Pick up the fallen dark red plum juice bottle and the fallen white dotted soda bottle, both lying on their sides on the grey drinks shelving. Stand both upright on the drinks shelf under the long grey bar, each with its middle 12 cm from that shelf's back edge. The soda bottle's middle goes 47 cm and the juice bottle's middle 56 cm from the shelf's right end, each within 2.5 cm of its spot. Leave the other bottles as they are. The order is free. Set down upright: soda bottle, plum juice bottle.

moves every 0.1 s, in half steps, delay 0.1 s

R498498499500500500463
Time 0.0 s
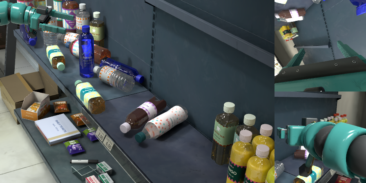C528 R439641645598516490511493599110e365652602

R502502494504502500500
R509506489512506498500
R520514478522512498500
R529522467538520498500
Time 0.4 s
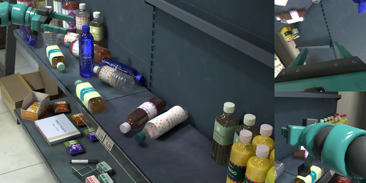C528 R442643643598517487516484597073e367653602

R537528459552526494500
R543530455566528488500
R548530448578530485500
R551532445587532484500
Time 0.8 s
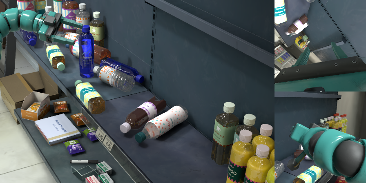C528 R451650633595519476531440574073e377660600

R547528450585528483500
R539524460575524486500
R533520464568520487500
R533524462571522491500
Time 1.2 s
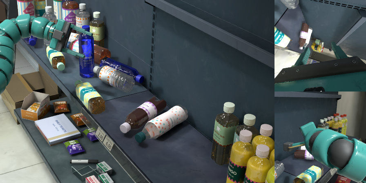C528 R461656623592526471531406515073e387665597

R540528456579526492500e527530492
R544532451587530493500e529524488
R547534446594534494500e537514479
R548540442598538498500e540510471
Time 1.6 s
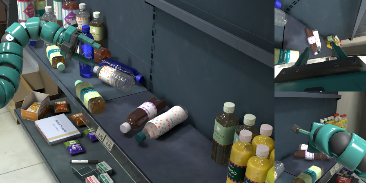C528 R469662614588539472524414455073e394670593

R550542443599542502500e540504471
R548540447597546506500e542496472
R545542449596548510500e543492470
R542542451594550513500
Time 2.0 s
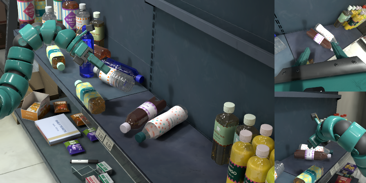C528 R480672602577561481502469405073e403670587

R540538452592554514500
R541534454590556518500
R539530458589558520500
R540522461587558521500
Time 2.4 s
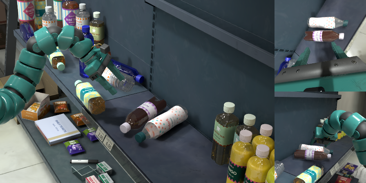C528 R490680592563577500461532414073e411668579

R540516461584560522500
R541510459584562522500
R541510459583562524500
R542508457578560526500
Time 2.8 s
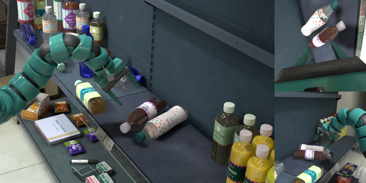C528 R499683584554580524425560472073e418662571

R543504455572558526500
R542502457567556526500e529484456
R537506459560552523500e533508453
R533510462550546521500e529520456
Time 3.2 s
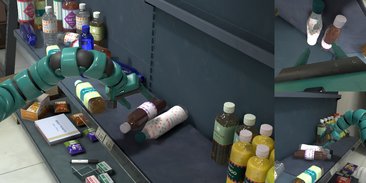C528 R509685574553574541416542534073e426659561

R526514470540538519500e524524462
R519512475532530516500e520526467
R514510482523524512500e514522476
R510508487516516509500
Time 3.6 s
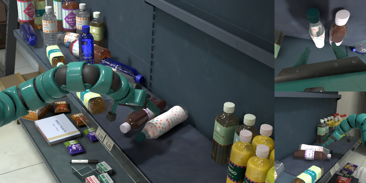C528 R514688569555570546424519562073e430664554

R505506493509510504500
R499502497506504502500
R498500499
hold
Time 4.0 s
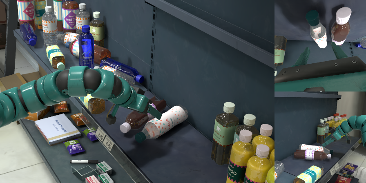C528 R515689567555569548426513566073e430664553

hold
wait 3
R495498502
hold
hold
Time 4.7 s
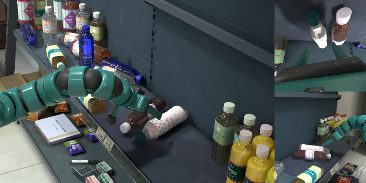C528 R514689567555569548426514566073e430664553

hold
R507508509e507516494
R518520520e513528490
R528534531e516528492
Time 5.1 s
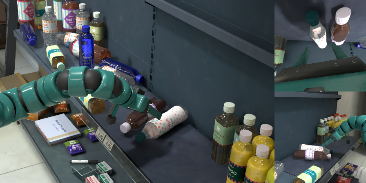C528 R516690569555569548426514566073e431667552

R535542534
R537544535
R535540530
R529534525
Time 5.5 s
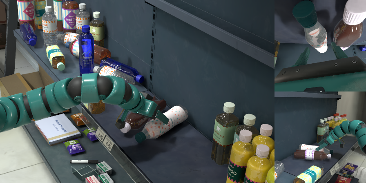C528 R524700576554569547426513566073e436671551

R522526520501500498497
R512516512501500498497
R506508507501500498497
R504500502501500498497
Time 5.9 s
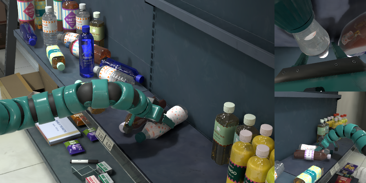C528 R528705580554569548426513565070e438673550

hold
R498498499500500500497
hold
R499498502498500499497
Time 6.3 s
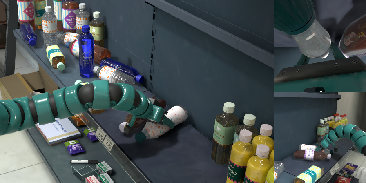C528 R528706580554569548426513565064e438673549

hold
R497498501500500500497
hold
R497498501500500500497
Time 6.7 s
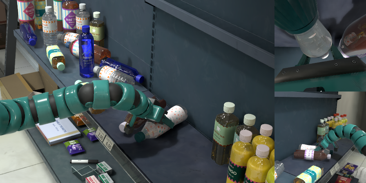C528 R528706580555569548426514565059e439673550

R497496501
R496482498500500500497
R494466498501500498497
R492442494498498495497
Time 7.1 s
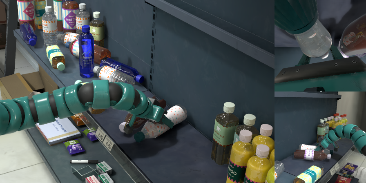C528 R528704580554569548425513565058e438672550

R489428491492492492497
R490424487477478482497
R500424478461462469497
R507436473445448460497
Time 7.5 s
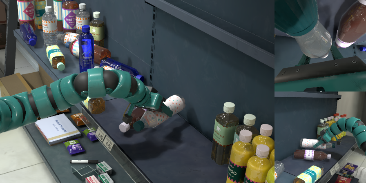C528 R526690577556569546421528554058e439666552

R517448459437440454497
R526462454431434452497
R531478448428432455497
R533488447427432457497
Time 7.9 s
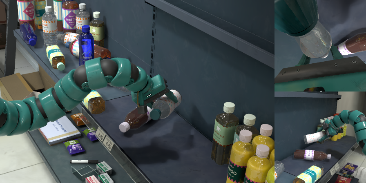C528 R530681568559570539426567493058e448668544

R534494445428434459500
R533494447427434461500
R532492449427432463500
R531492452426432465500
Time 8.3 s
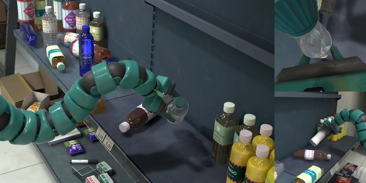C528 R538681557563571531468560427058e457670530

R527494455426434469500
R520496463435440475500
R514494471446450479500
R510492482462466486500
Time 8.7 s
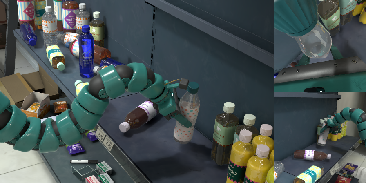C528 R544681547565572524518516403058e462669519

R504492491480482492500
R499492497491492496497
R498494499499498497497
R497494501501500498497
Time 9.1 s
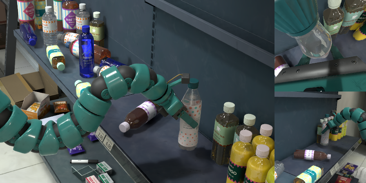C528 R546680545566572522531500405058e463669517

R497494501500500500497
R497494501500500500497
R497494501501500498497
R497494501501500498497
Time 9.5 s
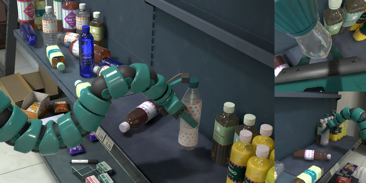C528 R546680546566572522531500405058e463669517

R497496501500500500497
R497496501500500500497
R497496501501500498497
R498502499501500498497
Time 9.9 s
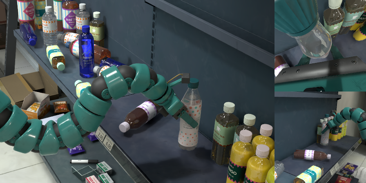C528 R546680546566572522531500405058e463669518

R496510498498500499497
R496518498497500501497
R496522498499500502497
R497520497500500500497
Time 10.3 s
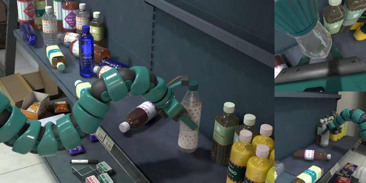C528 R546684545566572521531500405058e462671517

R496518498500500500522
R497510501
R497502501
hold
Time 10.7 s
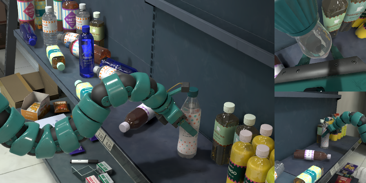C528 R546688545565573521531500405064e461673517

hold
hold
hold
hold
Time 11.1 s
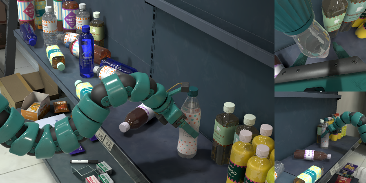C528 R546688545565573522531500405080e461673517

hold
hold
hold
hold
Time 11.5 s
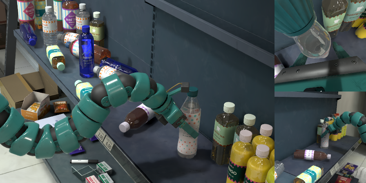C528 R546688545565573522531500405080e461673517

hold
hold
R483492495
R465482490
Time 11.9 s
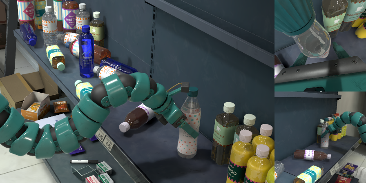C528 R545688545565573522531500405080e460673516

R450472485
R439466485502502501500
R432468491511510505500
R429472503525522508500
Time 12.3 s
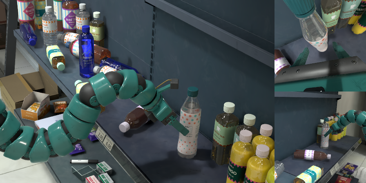C528 R534682542565572522530502405080e454674515

R438478518538532514500e471502512
R451484529545540517500e485498483
R456490538549544518500e493496469
R455494551557550524500e492498484
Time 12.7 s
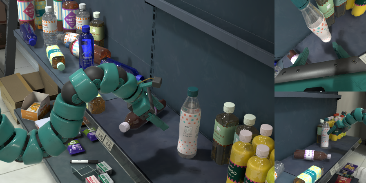C528 R522678546565572526504531405080e449674513

R454496563566556528515e485504509
R453500571573562533500e480510526
R451506575576566536500e471518544
R454514574576566541500e460524564
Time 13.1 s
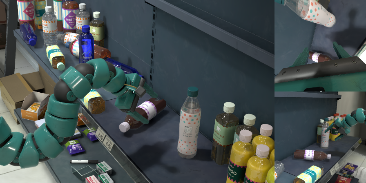C528 R511678562562570535451570447095e445676518

R455520572575564542500e448530578
R457526567572564545500e440528581
R460528559571564549500e436522580
R467526549563560546500e443514569
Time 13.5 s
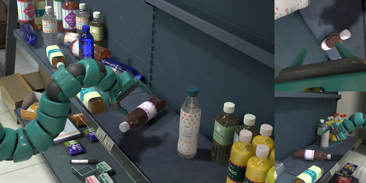C528 R503683575558569544421561508095e432682535

R474524537555552540500
R484518524540536530500
R490512513523520518500
R495506507510510508500
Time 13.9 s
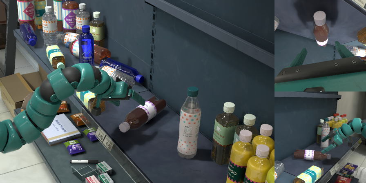C528 R498688582555567550419527552095e424683544

R497502503
hold
hold
R507510509
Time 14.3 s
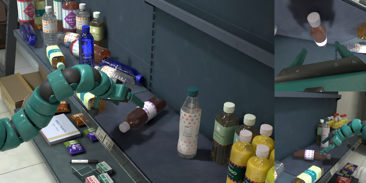C528 R498689582555567550420524555095e423683545

R517522522
R525534532500502500500
R533540535
R535544536
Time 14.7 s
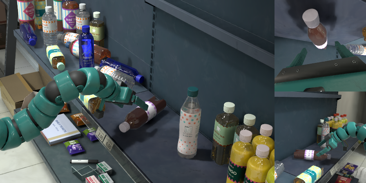C528 R503696588554568549420524556095e425685547

R534540534501500498497
R530534528
R524524521e515510500
R516514513501500498497e512508496
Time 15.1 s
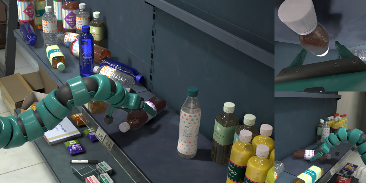C528 R510704594554568549420524555092e428687549

R508504506501500498497
R501500503
R499498502501500498497
hold
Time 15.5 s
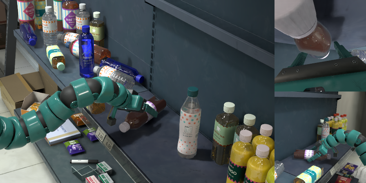C528 R511705595555567550420524556086e429688549

R500498500500500500497
hold
R497498501500500500497
hold
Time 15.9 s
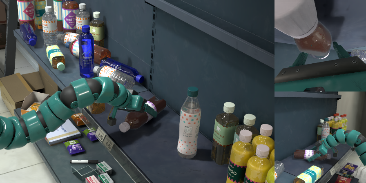C528 R511705595555567550420524556080e429688549

R497498501498500499497
hold
R500498500500500500497
hold
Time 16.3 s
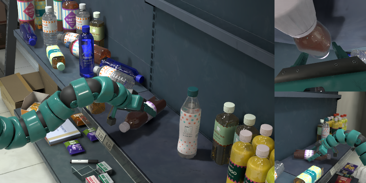C528 R511705595555568549420524556074e429688549

R497498501500500500497
R497498501
R497498501500500500497
hold
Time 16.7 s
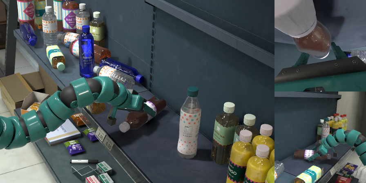C528 R511705595555568549420524556068e429688549

R498494499500500500497
R496482498
R493464497499500497497
R489446495497498497500
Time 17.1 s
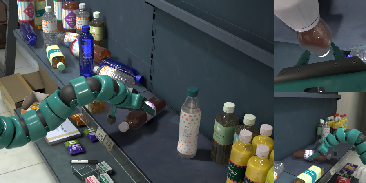C528 R510702595555568549420524555062e429686549

R490428494490490492497
R494422489476474479500
R501426481460456466497
R512430472447442456497e558474450
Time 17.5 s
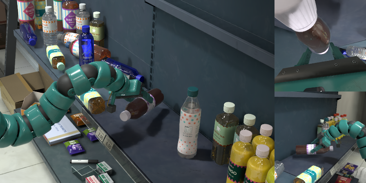C528 R510686591555569547417548527061e434680548

R524442464440434451497
R530466458437432450497
R536482456436430451497
R539490458435430453497
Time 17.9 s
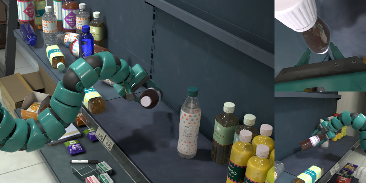C528 R516681583557570543438571467061e448675534

R542492457435430453497
R540492456435428453500
R536492456434428455500
R534494460433428457500
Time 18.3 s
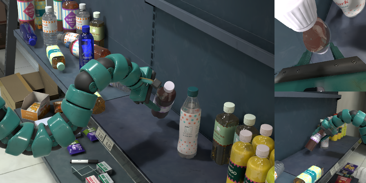C528 R525681574558571539493552415061e457670519

R530494465436432460500
R523492471443440465500
R517492479454450470497
R512492488471468481497
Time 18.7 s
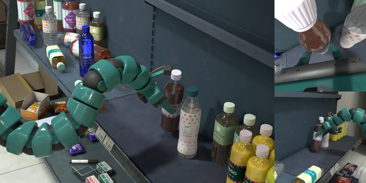C528 R532681567560572535546505411061e460664512

R505492493485484489497
R499492497493494495497
R498494499499498497497
R497496501501500498497
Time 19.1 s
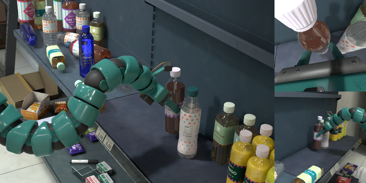C528 R532680566560572535550500414061e461663511

R497496501501500498497
R497494501501500498497
R498494499501500498497
R498494499501500498497
R497494501501500498497
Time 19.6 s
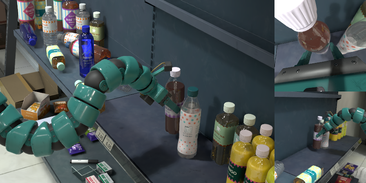C528 R532680566560572535551500414061e460663511

R496494500501500498497
R496498498500500500497
R493504497499500502497e499500493
R487512495499500502497e497504492
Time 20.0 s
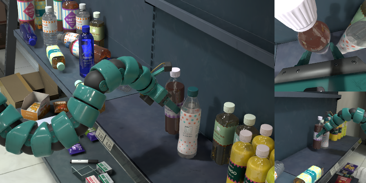C528 R532681566559573535551500414061e460663510

R482518492498500504497e492508488
R480520492498500504497
R483516493499500502497
R491514496499500502519
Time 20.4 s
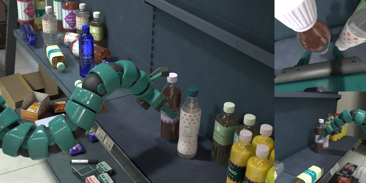C528 R528686564557575534551500414061e458665508

R496510498
R497504501
hold
hold
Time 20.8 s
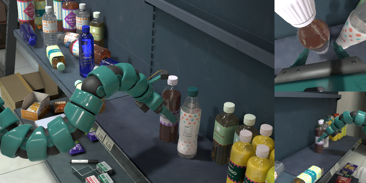C528 R528687564557575534551500414080e458666508

hold
hold
hold
hold
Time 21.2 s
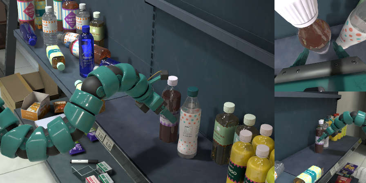C528 R528687564557575534551501414080e458666508

hold
R494496498
R480488490
R463478480
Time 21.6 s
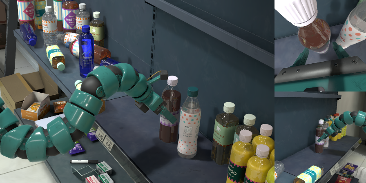C528 R525686563557575533550500414080e457666507

R443464470e485480453
R431454463500500500500e483460432
R430456460e481448425
R437462465e482446430
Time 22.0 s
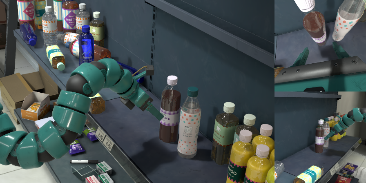C528 R513679555557575533550500413080e453659494

R453472478e488460452
R470484488e494476474
R485492494
hold
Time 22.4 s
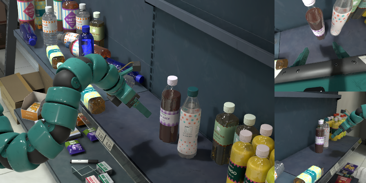C528 R507675552557575533550500413080e451653486

hold
hold
hold
hold
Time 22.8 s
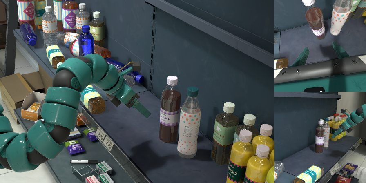C528 R507675552557575533550500414080e451653486

hold
hold
hold
hold
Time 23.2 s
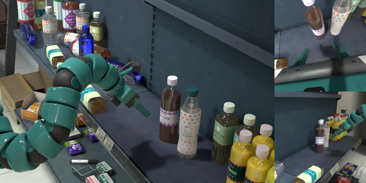C528 R507675552557575533550500414080e451653486

done
